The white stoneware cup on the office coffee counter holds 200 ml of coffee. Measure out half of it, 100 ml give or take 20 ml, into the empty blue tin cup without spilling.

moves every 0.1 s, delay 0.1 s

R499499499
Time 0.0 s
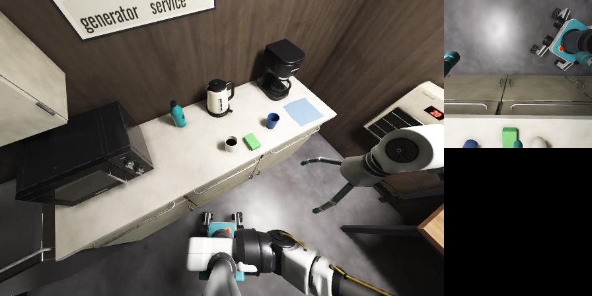C562 R595629280500600500400500501175t500404700i583548700m417548700e616584197

B500500504
B500500515
B500500530
R498499500 B500500544
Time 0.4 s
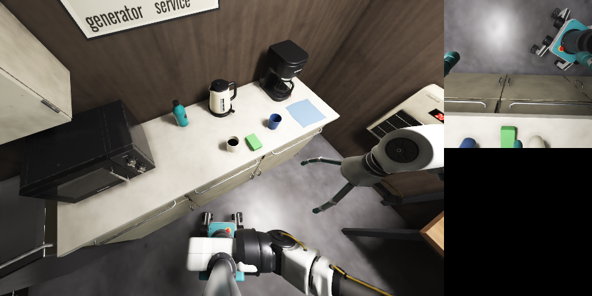C562 R595629280500600500400500501175t500404700i583548700m417548700e616584198

B500500556
B500500565
B500500570
B500500571
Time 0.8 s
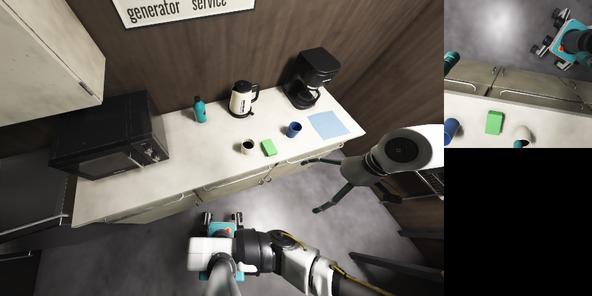C562 R595629280500600500400500501175t500404700i583548700m417548700e616584198

B500500570
B500500565
B500500557
B500500546
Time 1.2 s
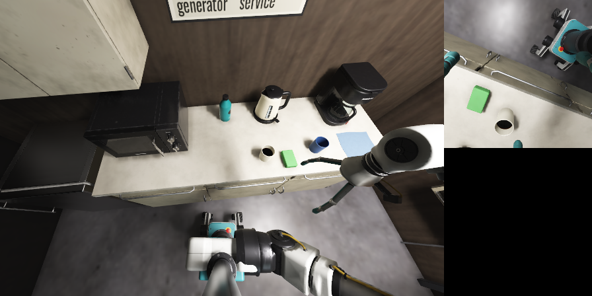C562 R595629280500600499400500501175t500404700i583548700m417548700e616584195

B500500533
B500500517
hold
hold
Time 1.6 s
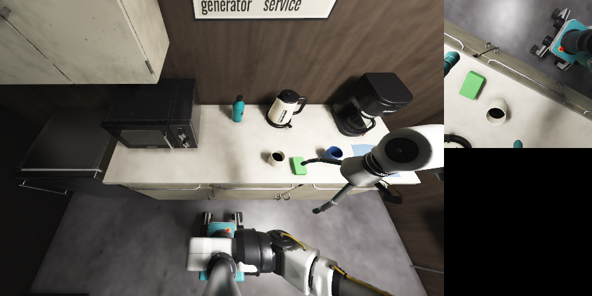C562 R595629279500600500400500501175t500404700i583548700m417548700e616584197

hold
hold
R498501503t500503500i498499500m502499500e506504505
R497504508500501500500t500508500i493496500m507496500e511505511
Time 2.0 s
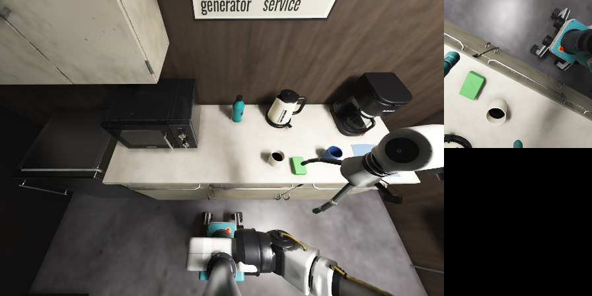C562 R595629280500600500400500501175t500405700i583548700m417548700e617584198

R496509517500503500500t500512500i490494500m510494500e514505520
R495514527500505500500t500511500i490495500m510494500e511501525
R494521537500506500500t500511500i491495500m509495500
R492525545500507500500t500511500i490495500m510495500e507495539
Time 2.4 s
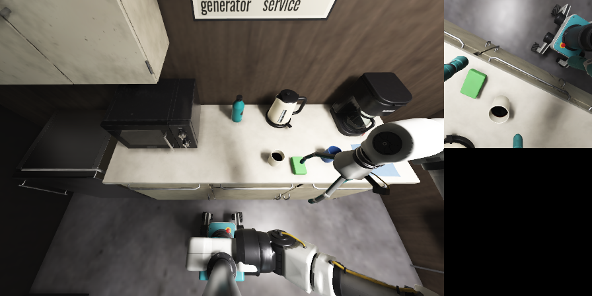C562 R593635291500600499400500507146t500421700i569540700m431540700e619583206

R492529549501509500500t500511500i491494500m509495500e509498545
R492532551501510500500t500510500i491494500m509495500e509499547
R492534550501510500500t500505501i494496501m507496501e510504549
R492534549501510500500t500520500i475486500m525485500e506503549
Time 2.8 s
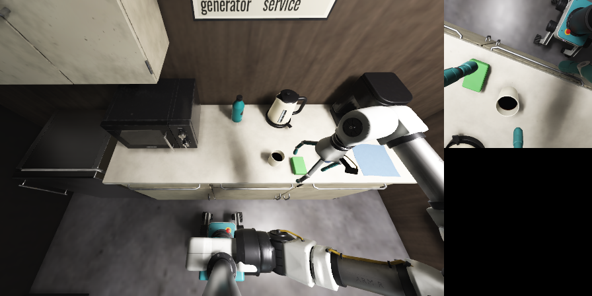C562 R591645306500600499402500517123t500432700i559534700m441534700e621582223

R492535548501511500500t500501500i498499500m501499500e507508549
R492537547501512500500t500511499i486492499m513492499e505509548
R492540545501513500500t500491499i512507499m488507499e501508546
R493542543501514500500e501511545
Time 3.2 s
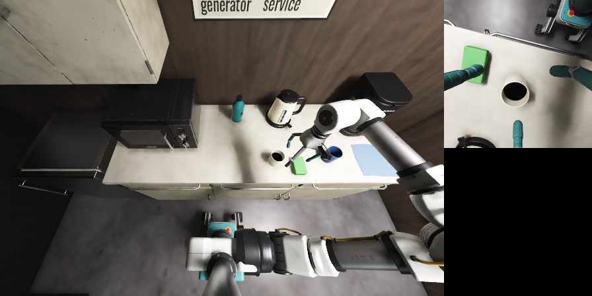C562 R588661325500600499406500533106t500439700i550529700m450529700e621583240

R494544538501515500500e503514542
R494546533501516500500e502514538
R495544524502516500500t500499500e500511529
R497539516502514500500e499508521
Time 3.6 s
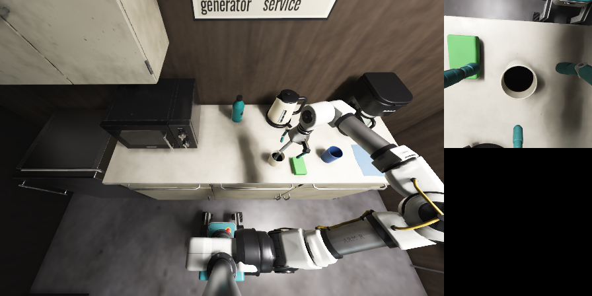C562 R587675335500600499413500549119t500434699i557533700m443533700e620586254

R498528507501511500500e501507513
R498517502501507500500
R498508500
hold
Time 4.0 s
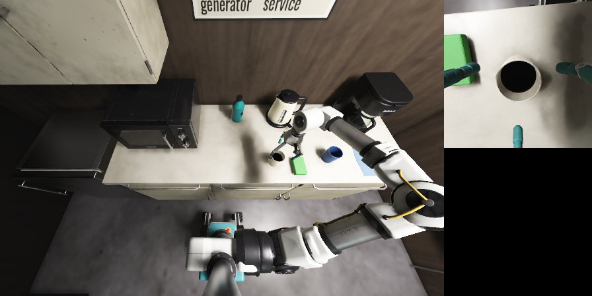C562 R587683338500600500418500557120t500434699i557533700m443533700e620587257

R499500498500501500500
hold
hold
R499503499t500503500i498499500m502499500
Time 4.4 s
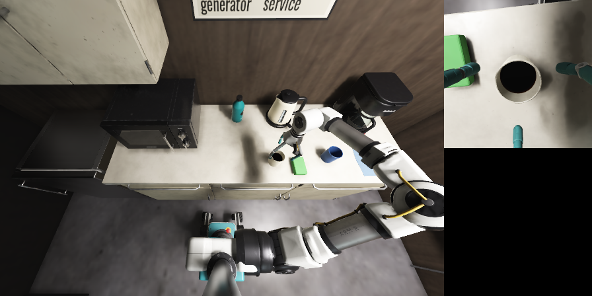C562 R587684338500600500419500558120t500434699i557533700m443533700e620587258

R498508499t500506500i496498500m504498500
R498519499
R498528499t500506500i496497500m504497500
R499534499t500506500i496497500m504497500
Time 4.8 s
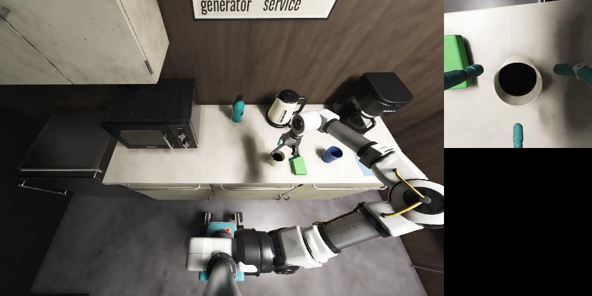C562 R586690338500600500419500558110t500440699i553531699m447531700e620589260

R499534499t500505500i496497500m504497500
R499527499t500505500i495498500m505498500
R499518499t500505500i495498500m505498500
R499509499t500505500i495498500m505498500
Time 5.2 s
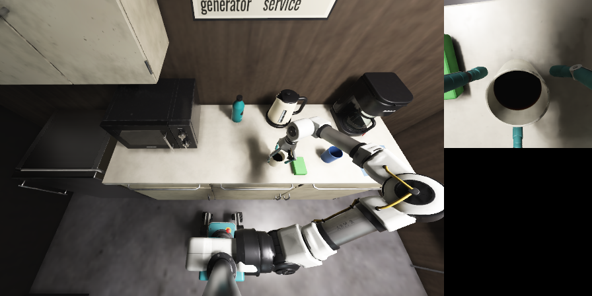C562 R586700338500600500419500558096t500447699i548528699m452528699e621591263

Rt500505500i496497500m504497500
Rt500505500i496497500m504497500
Rt500505500i496497500m504497500
Rt500505500i496498500m504498500
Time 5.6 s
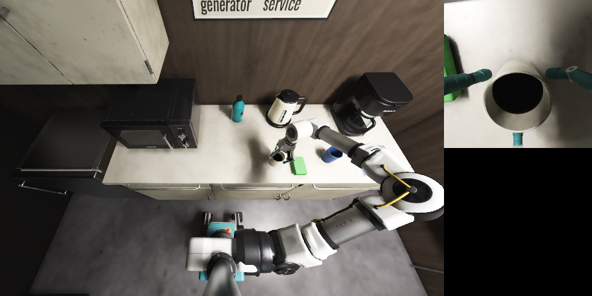C562 R586701338500600500419500558084t500454699i543524699m457524699e621591263

Rt500505500i496498500m504498500
Rt500505500i496498500m504498500
Rt500500501i496498500m504498500
Rt500499500i496498500m504498500
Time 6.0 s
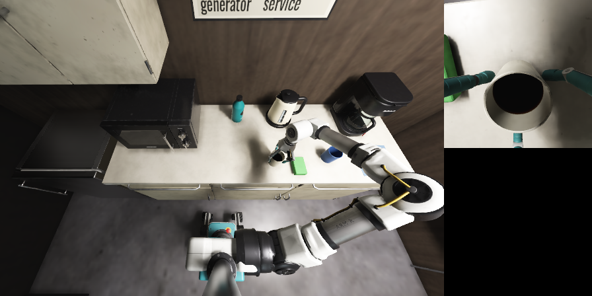C562 R586701338500600500419500558075t500457700i538522699m462522700e621591263

Ri496498500m504498500
Rt500501500i499500500m501500500
Rt500512498i487492498m513492498
Rt500523495i473485493m527485493
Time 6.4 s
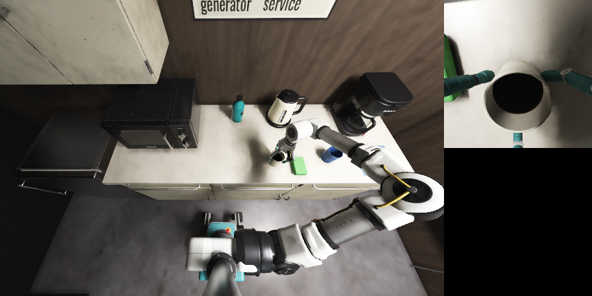C562 R586701338500600500419500558072t500458700i537521700m463521700e621591263

Rt500530493i463479489m537479489
hold
R498497499t500527494
R497497498
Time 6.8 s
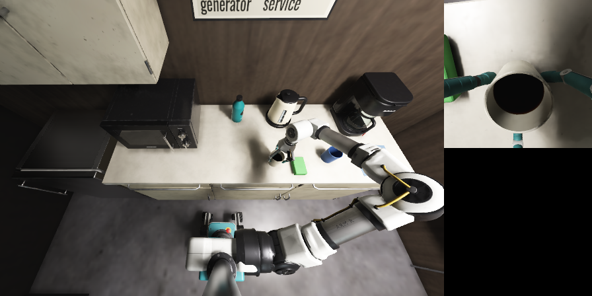C562 R586701338500600500419500558069t500460699i536521699m464520699e621591263

hold
hold
R498497499
hold
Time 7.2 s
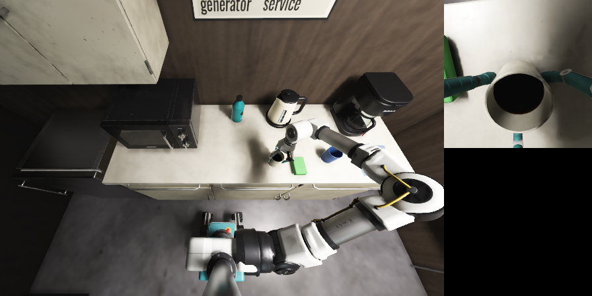C562 R586701337500600500419500558069t500460699i535521699m464521699e621591263

hold
R499493499501499499500i464478489m537481489
R499488499
R499479499e504500493
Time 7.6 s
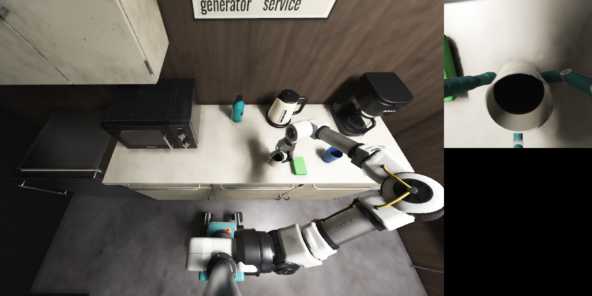C562 R586700337500600500418500558069t500460699i536521699m465521699e620591262

R499469499500501500500
R503457500500504500500
R507449500500507500500
R513449502500513500500
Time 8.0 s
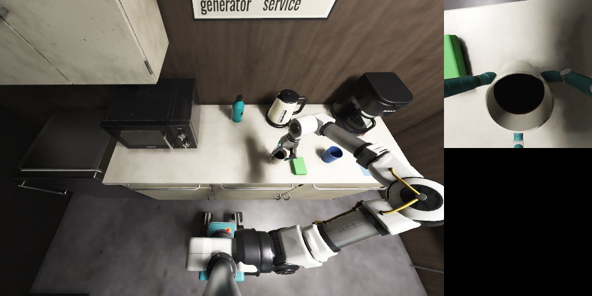C562 R588685338500600500422500562069t500460699i536521699m465521699e620588258

R519455503500518500500
R525465505500521500500
R529473506500522500500i464480489
R531478507500522500500
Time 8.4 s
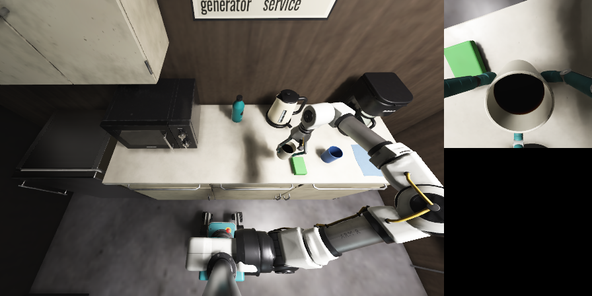C562 R595675340500600500437500577069t500460699i536521699m465521699e619585254

R534482507500522501500e505505499
R536485508501521503500i463479489
R539489507501521505500
R541491507501520507500
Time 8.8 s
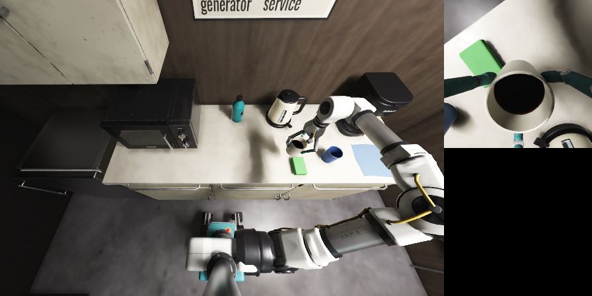C562 R608670343496600501459498591069t500460699i536521699m465521699e621586253

R541492507502520508500
R542494508503519509500
R544495508504519510500
R546496507505518511500
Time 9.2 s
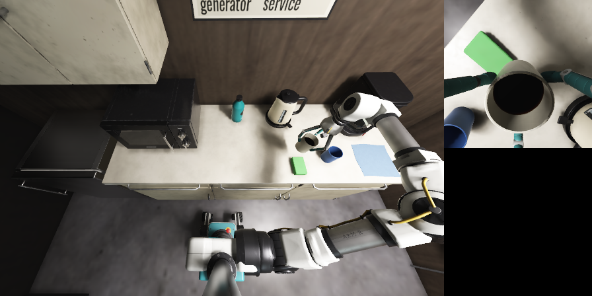C562 R623668346486599506483492598069t500460699i536521699m465521699e626592252

R547497507505518511500
R548498507506517511500
R550499508507517511500
R551500508508516511500
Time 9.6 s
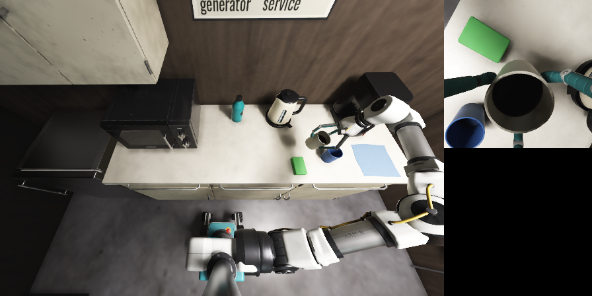C562 R639668350474595516506485599069t500460699i536521699m465521699e632601251

R550501507508515510500i463479488m537481488
R544502506507513508500
R536501505506511506500
R524499504505507504500
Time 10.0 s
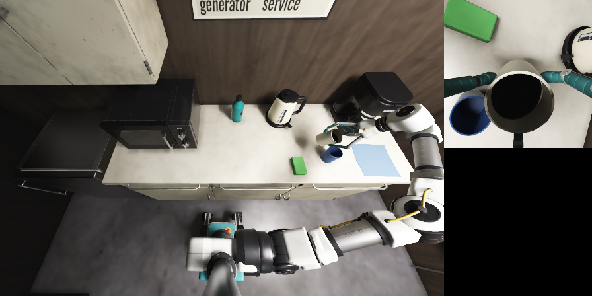C562 R656670354467589530525478594069t500460699i536521699m464521699e636609252

R515498502503504502500t500526495m538482489
R506497500502502501500
hold
hold
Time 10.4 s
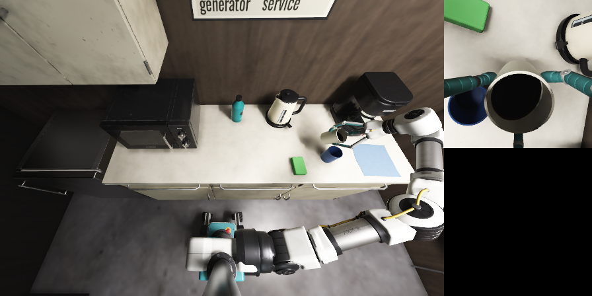C562 R659670355466588533528476593069t500460699i536521699m465521699e637611252

hold
hold
hold
hold
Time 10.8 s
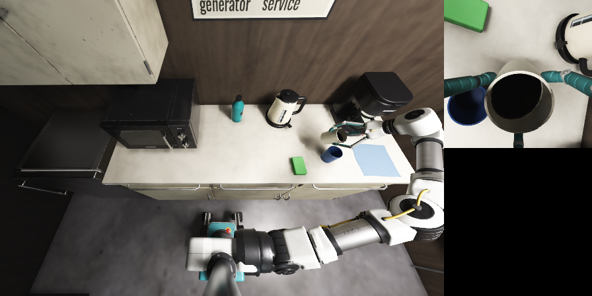C562 R659670355466588533528476593069t500460699i536521699m465521699e637611252

R498497497
R497497497
Ri462480489
hold
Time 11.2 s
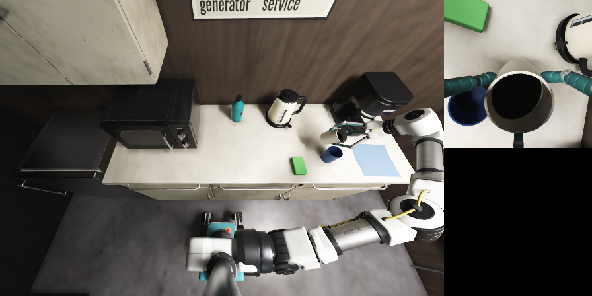C562 R659670355466588533528476593069t500460699i536521699m465521699e637611252

hold
hold
hold
hold
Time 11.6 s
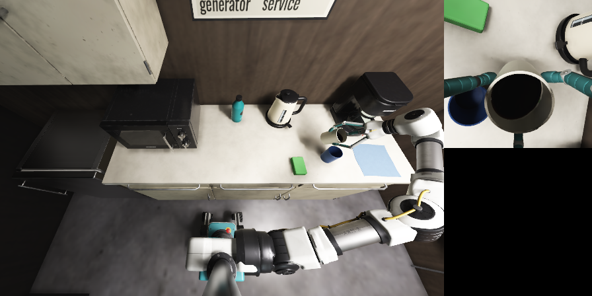C562 R659670355466588533528476593069t500460699i535522699m465521699e637611252

hold
hold
hold
hold
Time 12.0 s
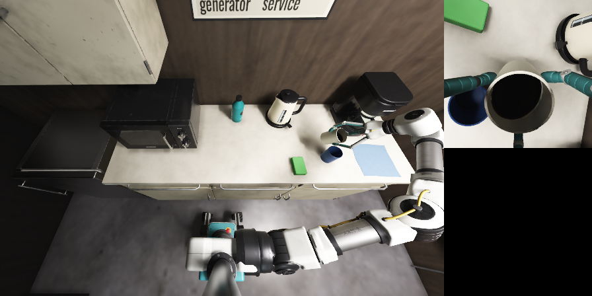C562 R659670355466588533528476593069t500460699i535522699m465521699e637611252

hold
hold
hold
Rt500525495i462480488m539483488
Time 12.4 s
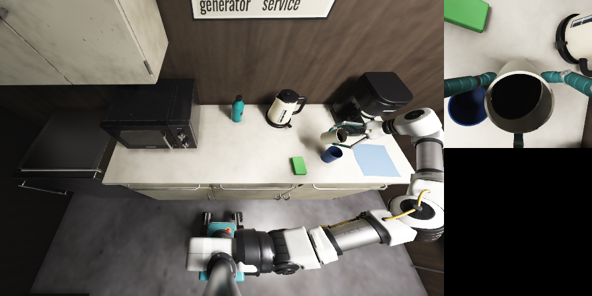C562 R659670355466588533528476593069t500460699i535522699m465521699e637611252

hold
hold
hold
hold
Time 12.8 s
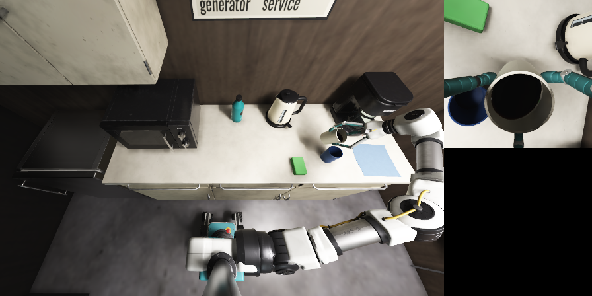C562 R659670355466588533528476593069t500460699i536522699m465522699e637611252

hold
hold
hold
R500500495502501501500e506511501
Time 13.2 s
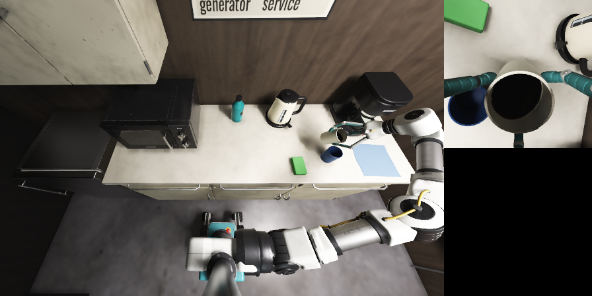C562 R659670355466588533528476593069t500460699i536522699m465522699e637611252

R502505494503501503500e509517497
R503512492505501506500
R503518493507500507500
R502521493509500509500
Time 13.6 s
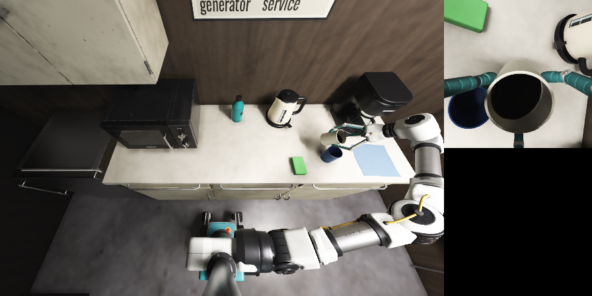C562 R660674354462585537530473592069t500460699i536522699m465522699e641618248

R502519493510500510500
R503515493511500511500
R502511493511500511500i462481488
R500509495511500511500
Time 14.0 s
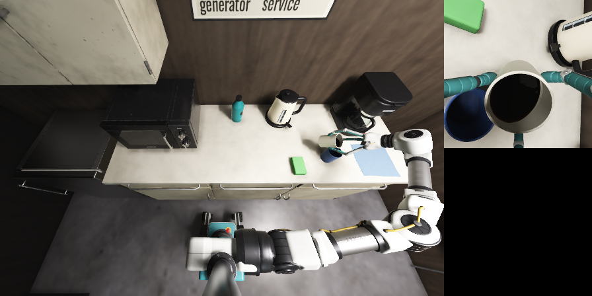C562 R661681354450572548534465587069t500460699i536522699m465522699e645629243

R499509496511500511500
R497507497511500511500
R497505497510500510500
R497502497508500508500
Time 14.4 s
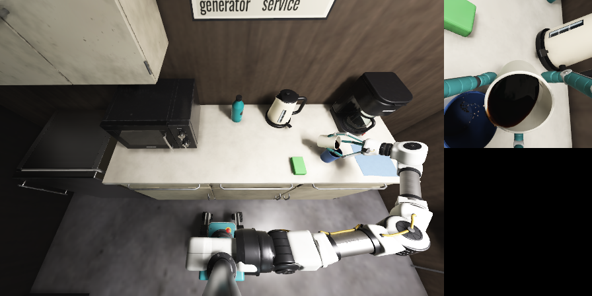C562 R660683354443560555539460583069t500460699i535522699m465522699e647639240

R497500496506500506500
R497499496505500505500
R497498495505500505500
R497498495505500504500
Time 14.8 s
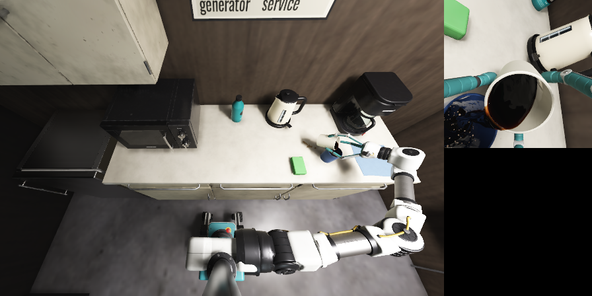C562 R660684355439552559541458581069t500460699i535522699m465522699e648643239

R498498495505500505500
R498498495505500505500
R498498495505500505500
R497498495505500504500
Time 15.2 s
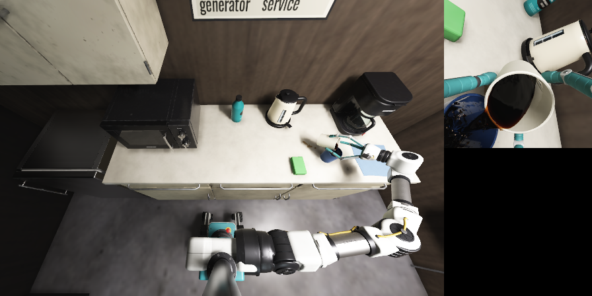C562 R661683354436545562544455578069t500460699i535522699m465522699e648645238

R497498495505500504500
R497498495504500505500
R498498495504500504500
R497496495500500500500
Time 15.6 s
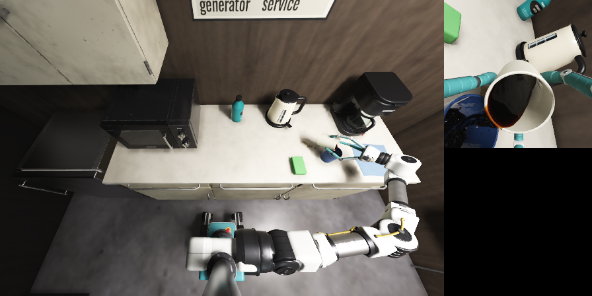C562 R661683354434538564546454576069t500460699i535522699m465522699e648647238

R496494496496500495500
R495491496490500490500
R495489497486500486500
R495486498484500484500
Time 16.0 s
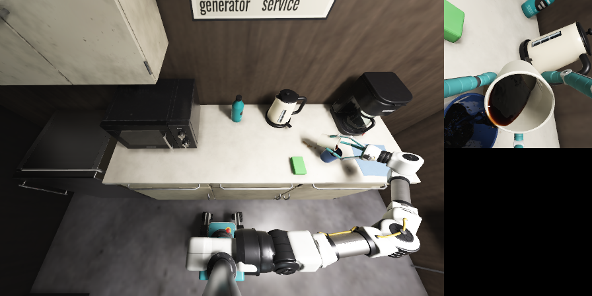C562 R661683354438550560542457580069t500460699i535522699m465522699e648644239

R495484498484500483500
R495481498483501482500
R495477499483501482500
R495471500484500483500
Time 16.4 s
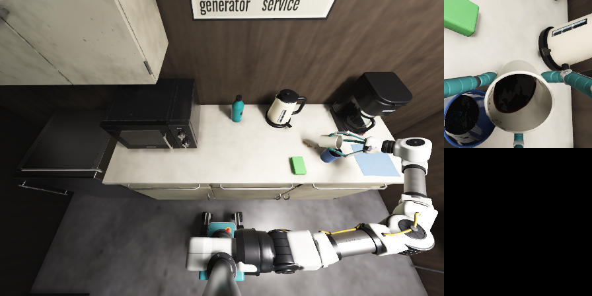C562 R661679353451573547534466588069t500460699i535522699m465522699e645629243

R495470500486500485500
R496473500489500488500
R497478498492500492500
R498486498495500495500e493493515
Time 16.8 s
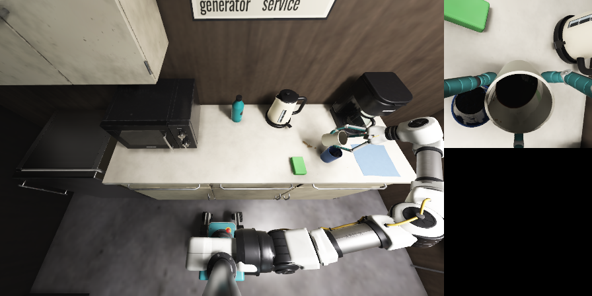C562 R661671353464586535529474592069t500461699i536522699m465522699e640615249

hold
hold
R498497497
hold
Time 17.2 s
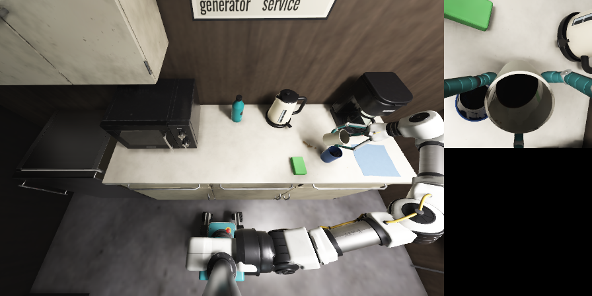C562 R662670353466588533529476593069t500461699i536522699m465522699e639614250

hold
hold
Rt500524496i462482488m539483489
R498497498
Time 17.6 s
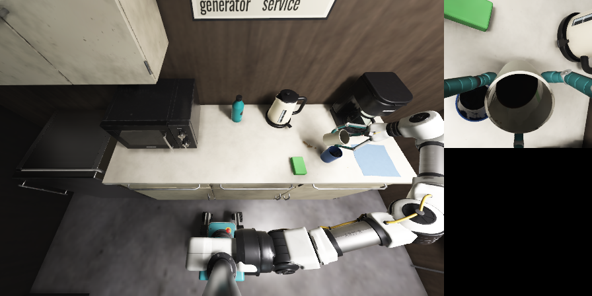C562 R661670353466588533529476593069t500461699i535522699m465522699e639614250

hold
hold
hold
hold
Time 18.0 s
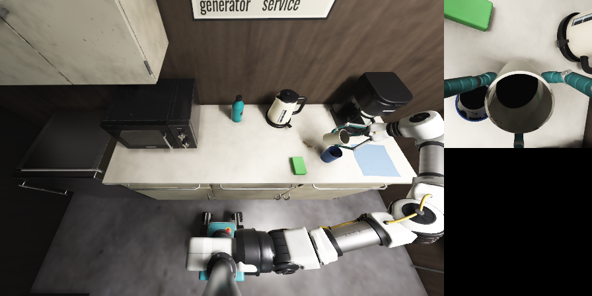C562 R661670353466588533529476593069t500461699i535522699m465522699e639614250

hold
hold
hold
hold
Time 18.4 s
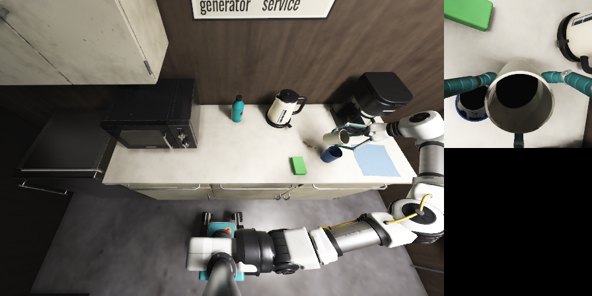C562 R661670353466588533529476593069t500461699i535522699m465522699e639614250

hold
hold
hold
hold
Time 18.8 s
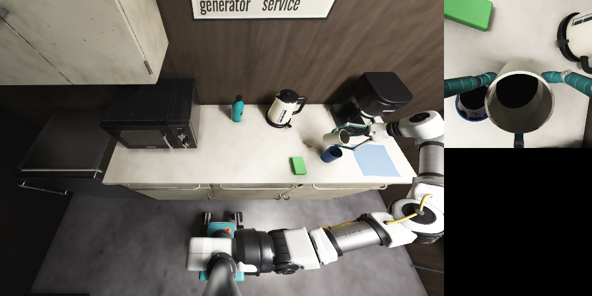C562 R661670353466588533529476593069t500461699i535522699m465522699e639614250

hold
hold
hold
hold
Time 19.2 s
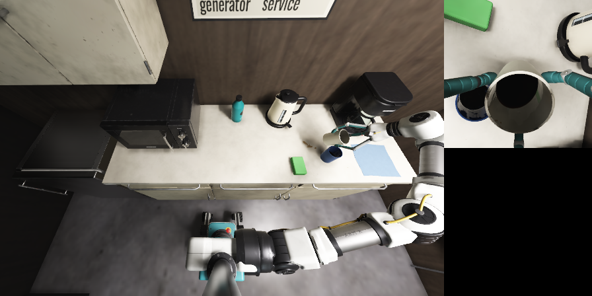C562 R661670353466588533529476593069t500461699i535522699m465522699e639614250

hold
hold
hold
hold
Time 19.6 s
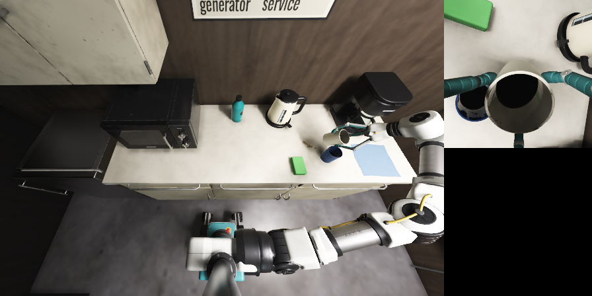C562 R661670353466588533529476593069t500461699i535522699m465522699e639614250

hold
hold
hold
hold
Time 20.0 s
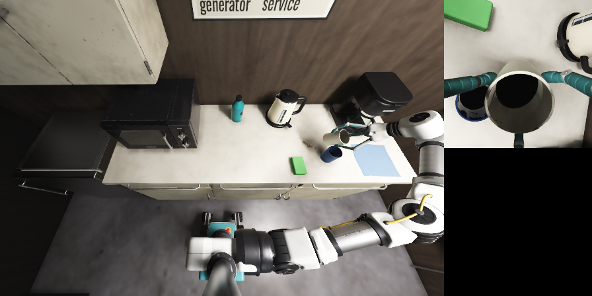C562 R661670353466588533529476593069t500461699i535522699m465522699e639614250

hold
hold
Rt500523496m539484489
hold
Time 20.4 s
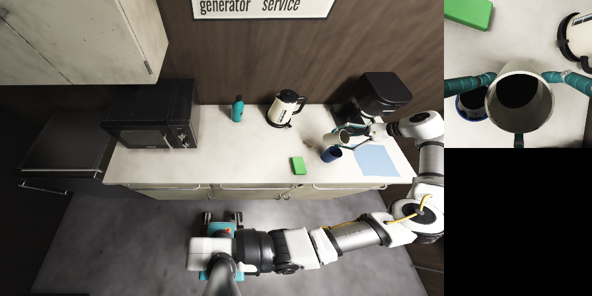C562 R661670353466588533529476593069t500461699i535522699m465522699e639614250

hold
hold
hold
hold
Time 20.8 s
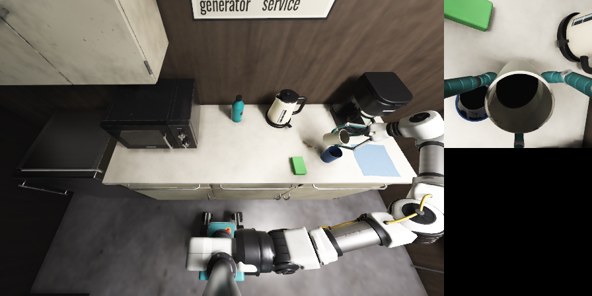C562 R661670353466588533529476593069t500461699i536522699m465522699e639614250

hold
hold
hold
hold
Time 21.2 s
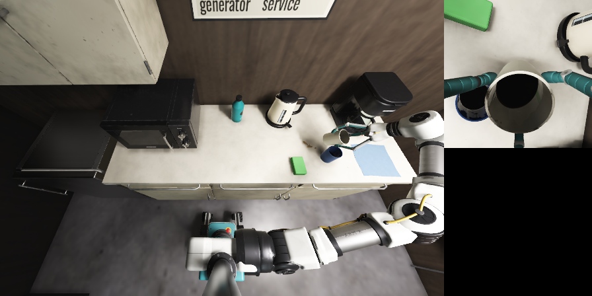C562 R661670353466588533529476593069t500461699i536522699m465522699e639614250

hold
hold
hold
hold
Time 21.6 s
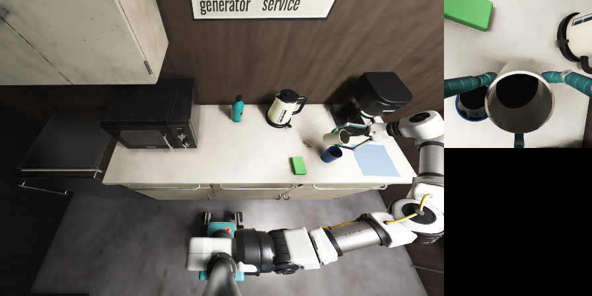C562 R661670353466588533529476593069t500461699i536522699m465522699e639614250

hold
hold
hold
hold
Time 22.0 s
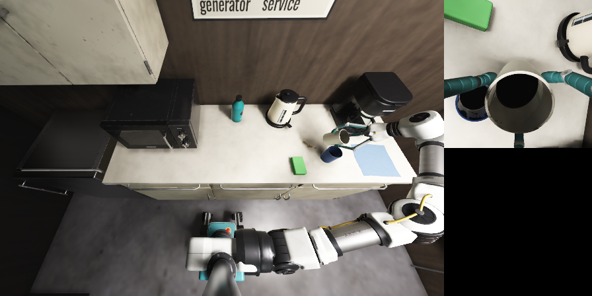C562 R661670353466588533529476593069t500461699i536522699m465522699e639614250

hold
hold
hold
hold
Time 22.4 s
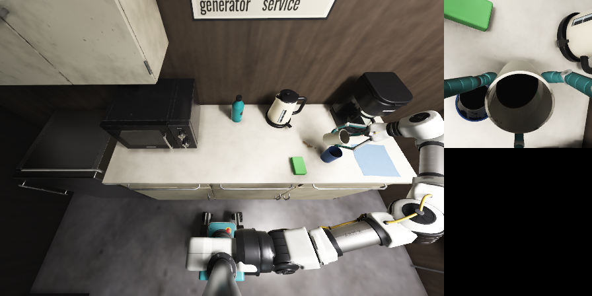C562 R661670353466588533529476593069t500461699i536522699m465522699e639614250

hold
hold
hold
hold
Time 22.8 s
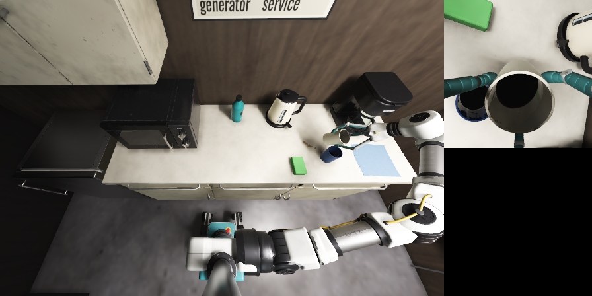C562 R661670353466588533529476593069t500461699i536522699m465522699e639614250

hold
hold
hold
hold
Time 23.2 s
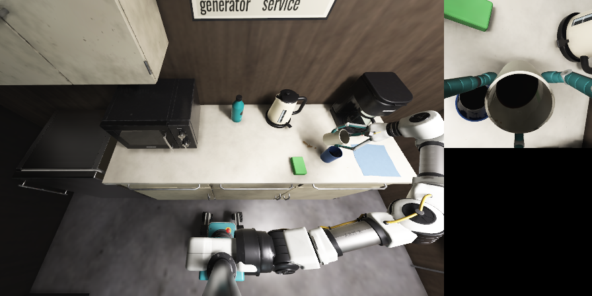C562 R661670353466588533529476593069t500461699i536522699m465522699e639614250

hold
hold
hold
hold
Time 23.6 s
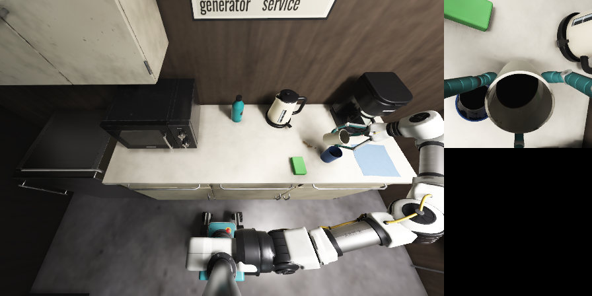C562 R661670353466588533529476593069t500461699i536522699m465522699e639614250

Rt501522496i461482488
hold
hold
hold
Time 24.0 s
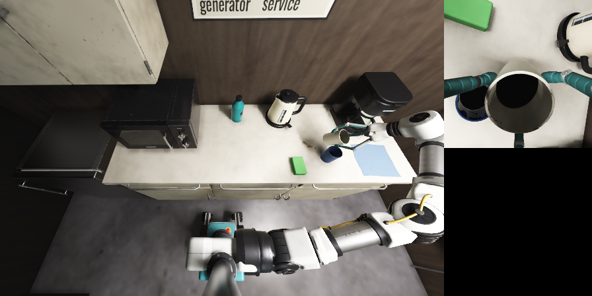C562 R661670353466588533529476593069t500461699i536522699m465522699e639614250

hold
hold
hold
hold
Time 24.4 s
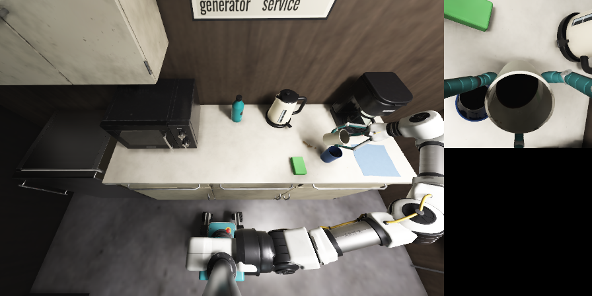C562 R661670353466588533529476593069t500461699i536522699m465522699e639614250

hold
hold
hold
hold
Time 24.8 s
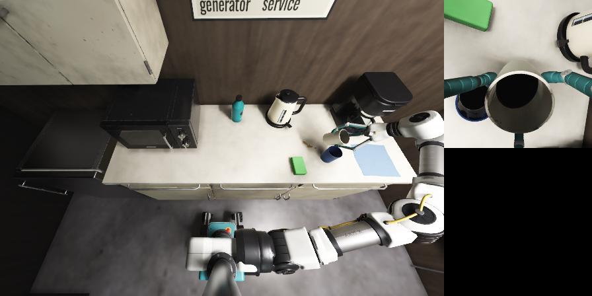C562 R661670353466588533529476593069t500461699i536522699m465522699e639614250

hold
hold
hold
hold
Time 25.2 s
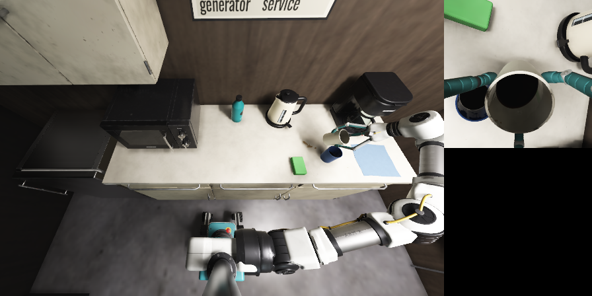C562 R661670353466588533529476593069t500461699i536522699m465522699e639614250

hold
hold
Rt501522496m538483488
hold
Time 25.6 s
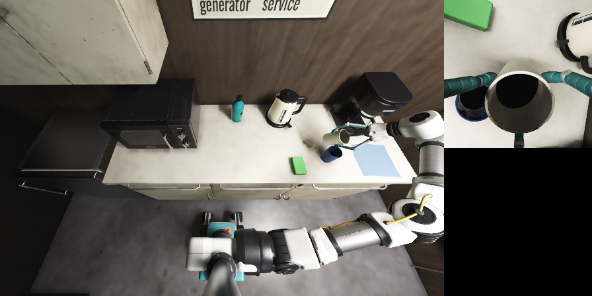C562 R661670353466588533529476593069t500461699i535522699m465522699e639614250

hold
hold
hold
hold
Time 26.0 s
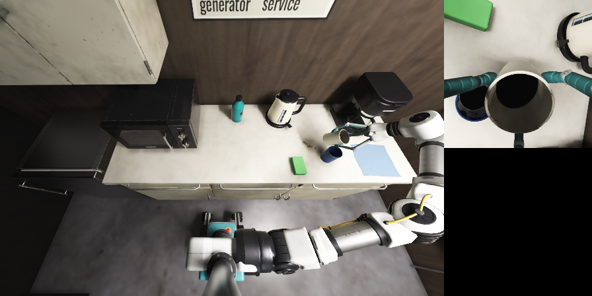C562 R661670353466588533529476593069t500461699i535522699m465522699e639614250

hold
hold
hold
hold
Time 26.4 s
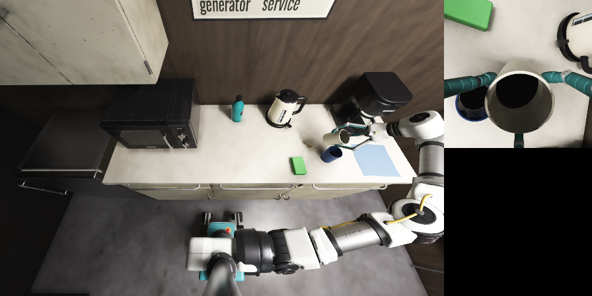C562 R661670353466588533529476593069t500461699i535522699m465522699e639614250

hold
hold
hold
hold
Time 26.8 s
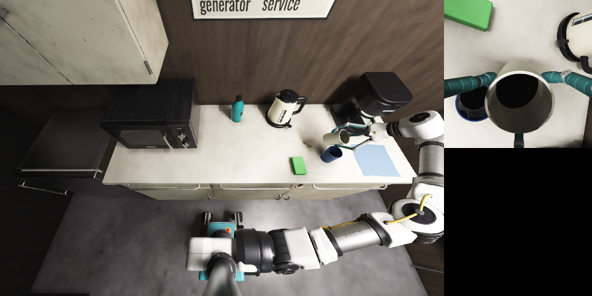C562 R661670353466588533529476593069t500461699i535522699m465522699e639614250

hold
R493496497500499500500
R487495496499498499500
R476494494498495497500
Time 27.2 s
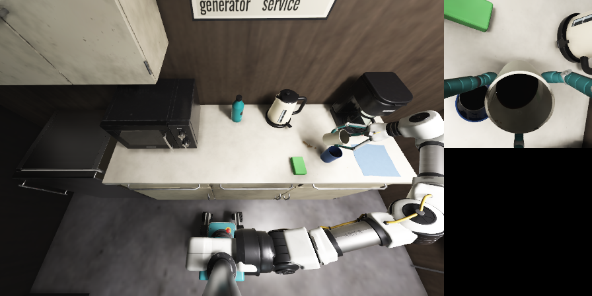C562 R660670353465588533528476593069t500461699i535522699m465522699e639614250

R465493493496492495500
R454493492494488492500
R446493491493486490500
R443494490492484489500
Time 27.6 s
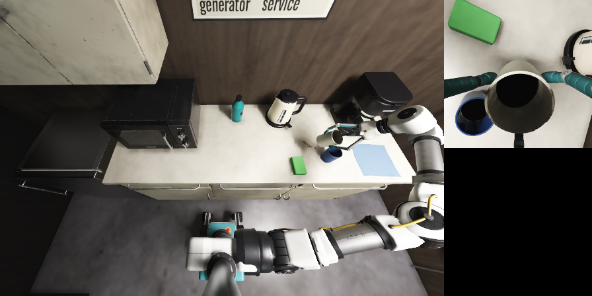C562 R646669350470593523514480597069t500461699i535522699m465522699e636607248

R443494490492483488500
R445495490493482488500
R446496491494482488500
R449498490495482488500e483480509
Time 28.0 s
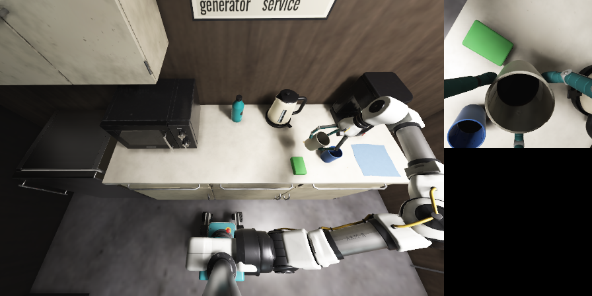C562 R628668346481598509491489599069t500461699i535522699m465522699e629596249

R450499490496481488500e484483509
R452501491497480489500
R453502491498480490500
R455504491498479492500
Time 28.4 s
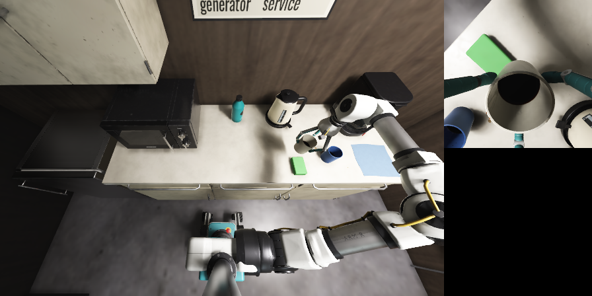C562 R613669343494600502467496594069t500461699i535522699m465522699e623588251

R456506490499479494500
R458509491500478496500
R461512491500478498500
R464516492500478500500
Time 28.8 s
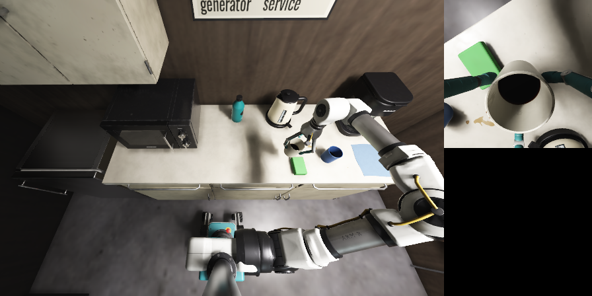C562 R599673340500600500443500582069t500461699i536522699m465522699e619585253

R467520492500478501500
R472526494500479501500
R476532494500481500500e508514513
R483536496500486500500
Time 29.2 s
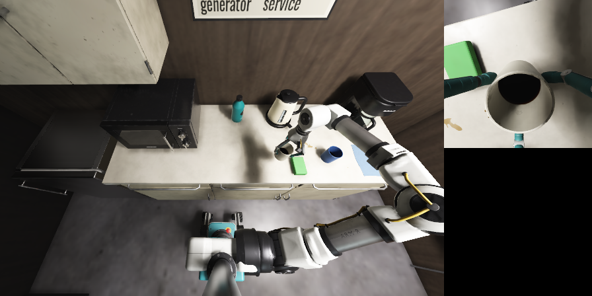C562 R589682338500600500424500565069t500461699i535522699m465522699e620587256

R488537497500490500500
R493534498
R496529498
R497523498
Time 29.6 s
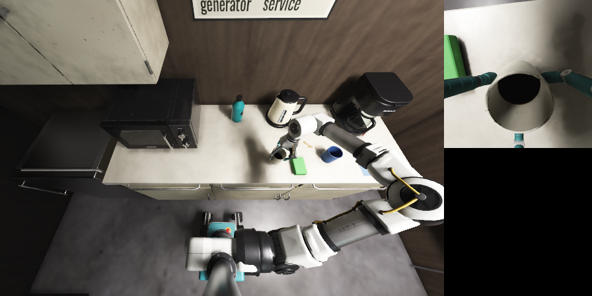C562 R586696337500600500418500558069t500461699i535522699m465522699e621591261

R499518498501500501500
R499512498
R499507499
hold
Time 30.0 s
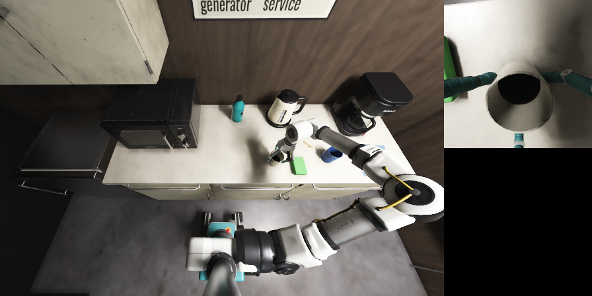C562 R585701337499600501418499558069t500461699i535522699m465522699e622593263

hold
R499499498
R499499498
hold
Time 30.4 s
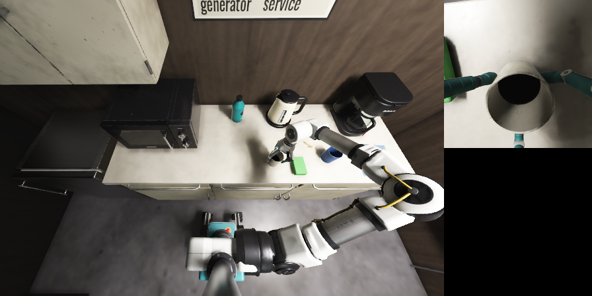C562 R585701337499600501418499558069t500461699i535523699m465522699e622593263

hold
R499500499t501517497i468485491m532487492
Rt500506499i488494498m512495498
Rt500499500i501500500m499500500
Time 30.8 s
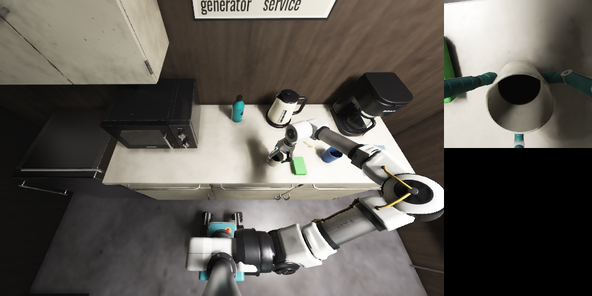C562 R586701337499600501418499558070t500461699i536523699m464523699e622593263

Rt500499500i501500500m499500500
Rt500498500i501501500m499500500
Rt500498500i501501500m499501500
R499499499500500499500t500494500i504502500m496502500
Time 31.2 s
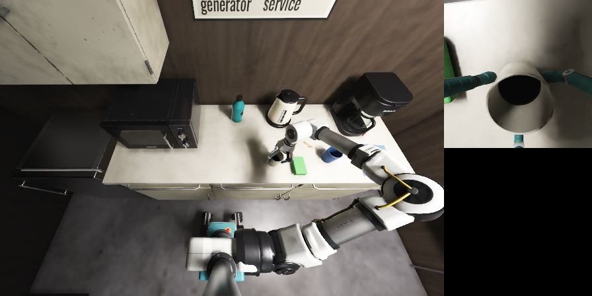C562 R586702337499600501418499558075t500459699i538524699m462524699e622593263

Rt500488500i509504500m490505500
Rt500484500i513506500m487506500
Rt500483500i515507500m485507500
Rt500487500i512505500m489505500
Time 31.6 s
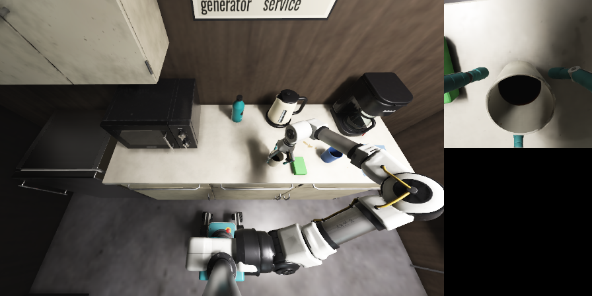C562 R586702337500600500418500558106t500441699i551530699m449530699e622592263

Ri507503500m494503500
hold
hold
hold
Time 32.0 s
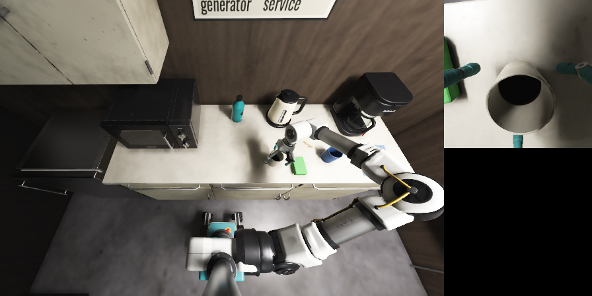C562 R586702337500600500418500558119t500434699i557533699m443533699e622592263

hold
R499498499
R499496499
R499492499
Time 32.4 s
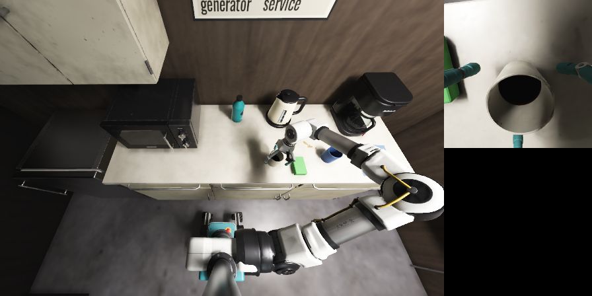C562 R586701337500600500418500558119t500434699i557533699m443533699e622592263

R499485499
R499478499
R498469498
R498461497e501494487
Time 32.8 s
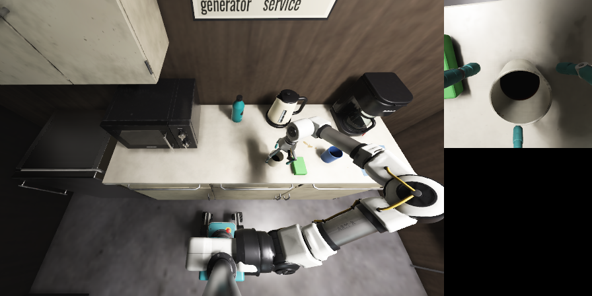C562 R586695337500600501418500558119t500434699i557533699m443533699e621590261

R498453494e501493483
R499448491e501492480
R499451484
R498457478
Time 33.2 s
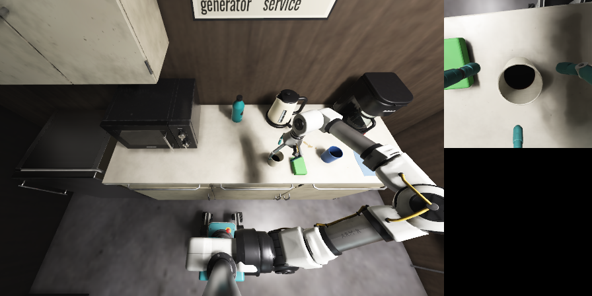C562 R586678335500600501418499558119t500434699i557533699m443533699e621587253

R498469475
R499479476
R499487480
R499492486
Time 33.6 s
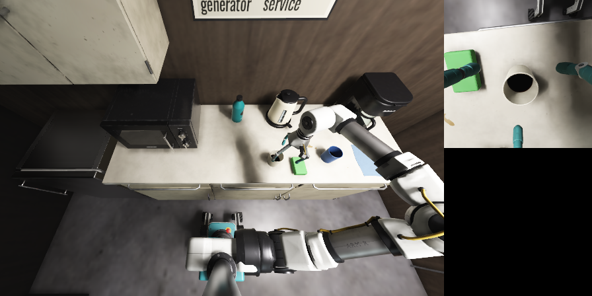C562 R586670327500600501418499558119t500434699i557533699m443533699e622585245

R499496491
R499498496
hold
hold
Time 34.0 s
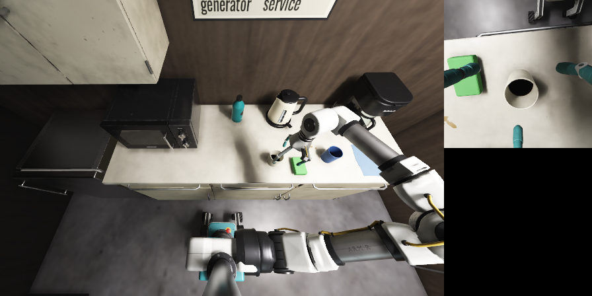C562 R586669325500600501418500558119t500434699i557533699m443533699e623585244

hold
hold
R499499500
hold
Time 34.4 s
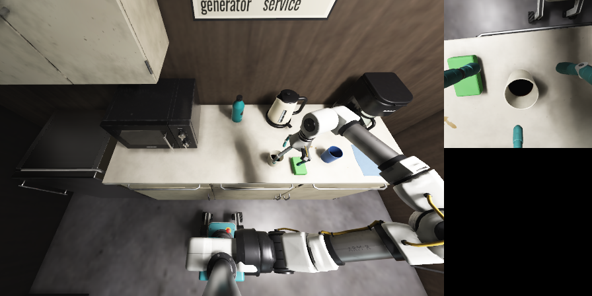C562 R586669325500600500418500558119t500434699i557533699m443533699e623585244

hold
hold
hold
hold
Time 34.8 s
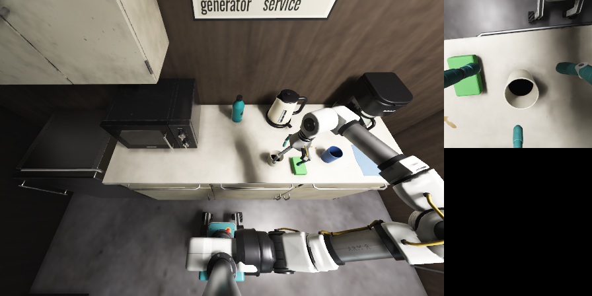C562 R586669325500600500418500558119t500434699i557533699m443533699e622585244

hold
hold
hold
hold
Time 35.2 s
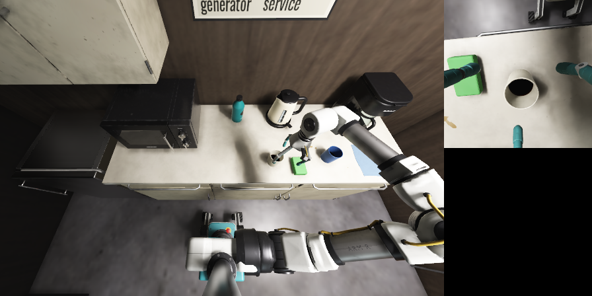C562 R586669325500600500418500558119t500434699i557533699m443533699e622585244

hold
hold
hold
hold
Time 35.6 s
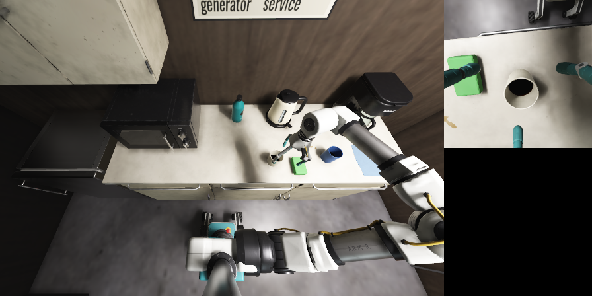C562 R586669325500600500418500558119t500434699i557533699m443533699e622585244

hold
hold
hold
hold
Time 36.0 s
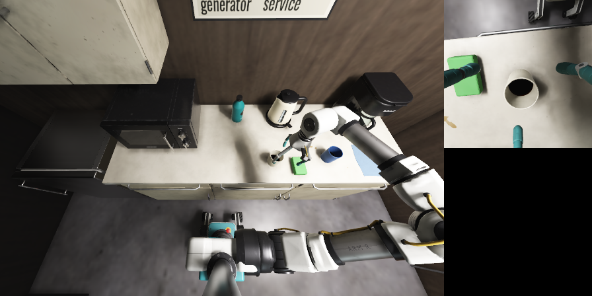C562 R586669325500600500418500558119t500434699i557533699m443533699e622585244

hold
hold
hold
hold
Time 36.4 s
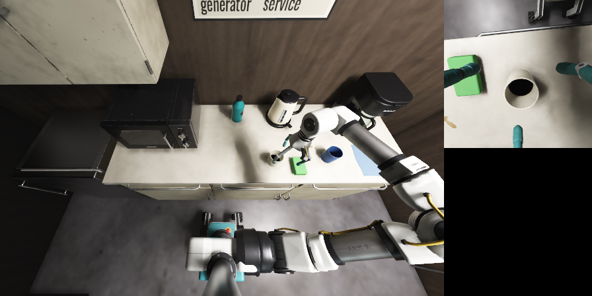C562 R586669325500600500418500558119t500434699i557533699m443533699e622585244

hold
hold
hold
hold
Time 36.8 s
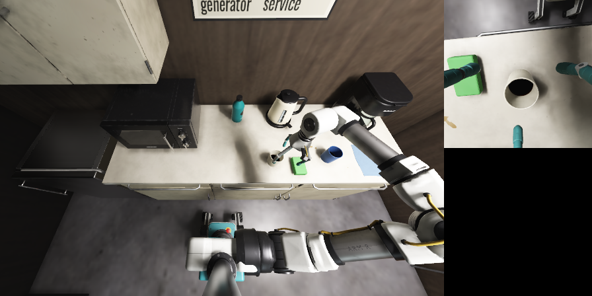C562 R586669325500600500418500558119t500434699i557533699m443533699e622585244

hold
hold
hold
hold
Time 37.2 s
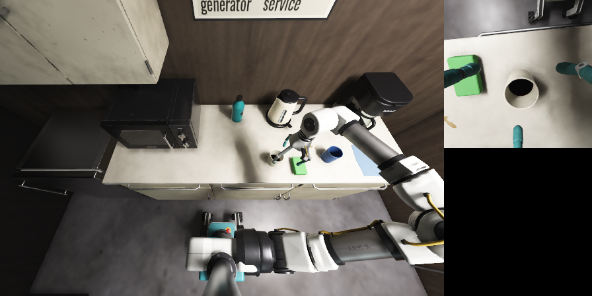C562 R586669325500600500418500558119t500434699i557533699m443533699e622585244

hold
hold
hold
hold
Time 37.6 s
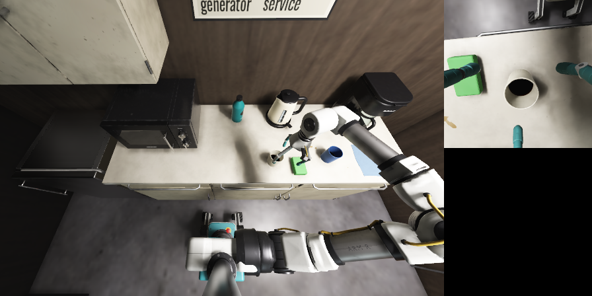C562 R586669325500600500418500558119t500434699i557533699m443533699e622585244

hold
hold
hold
hold
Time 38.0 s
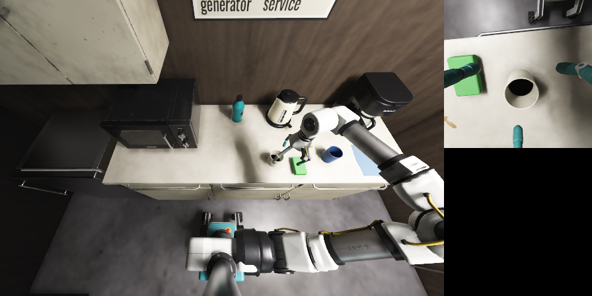C562 R586669325500600500418500558119t500434699i557533699m443533699e622585244

hold
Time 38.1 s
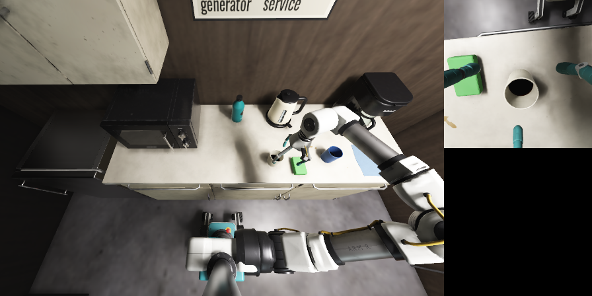C562 R586669325500600500418500558119t500434699i557533699m443533699e622585244

hold
hold
hold
hold
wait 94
done
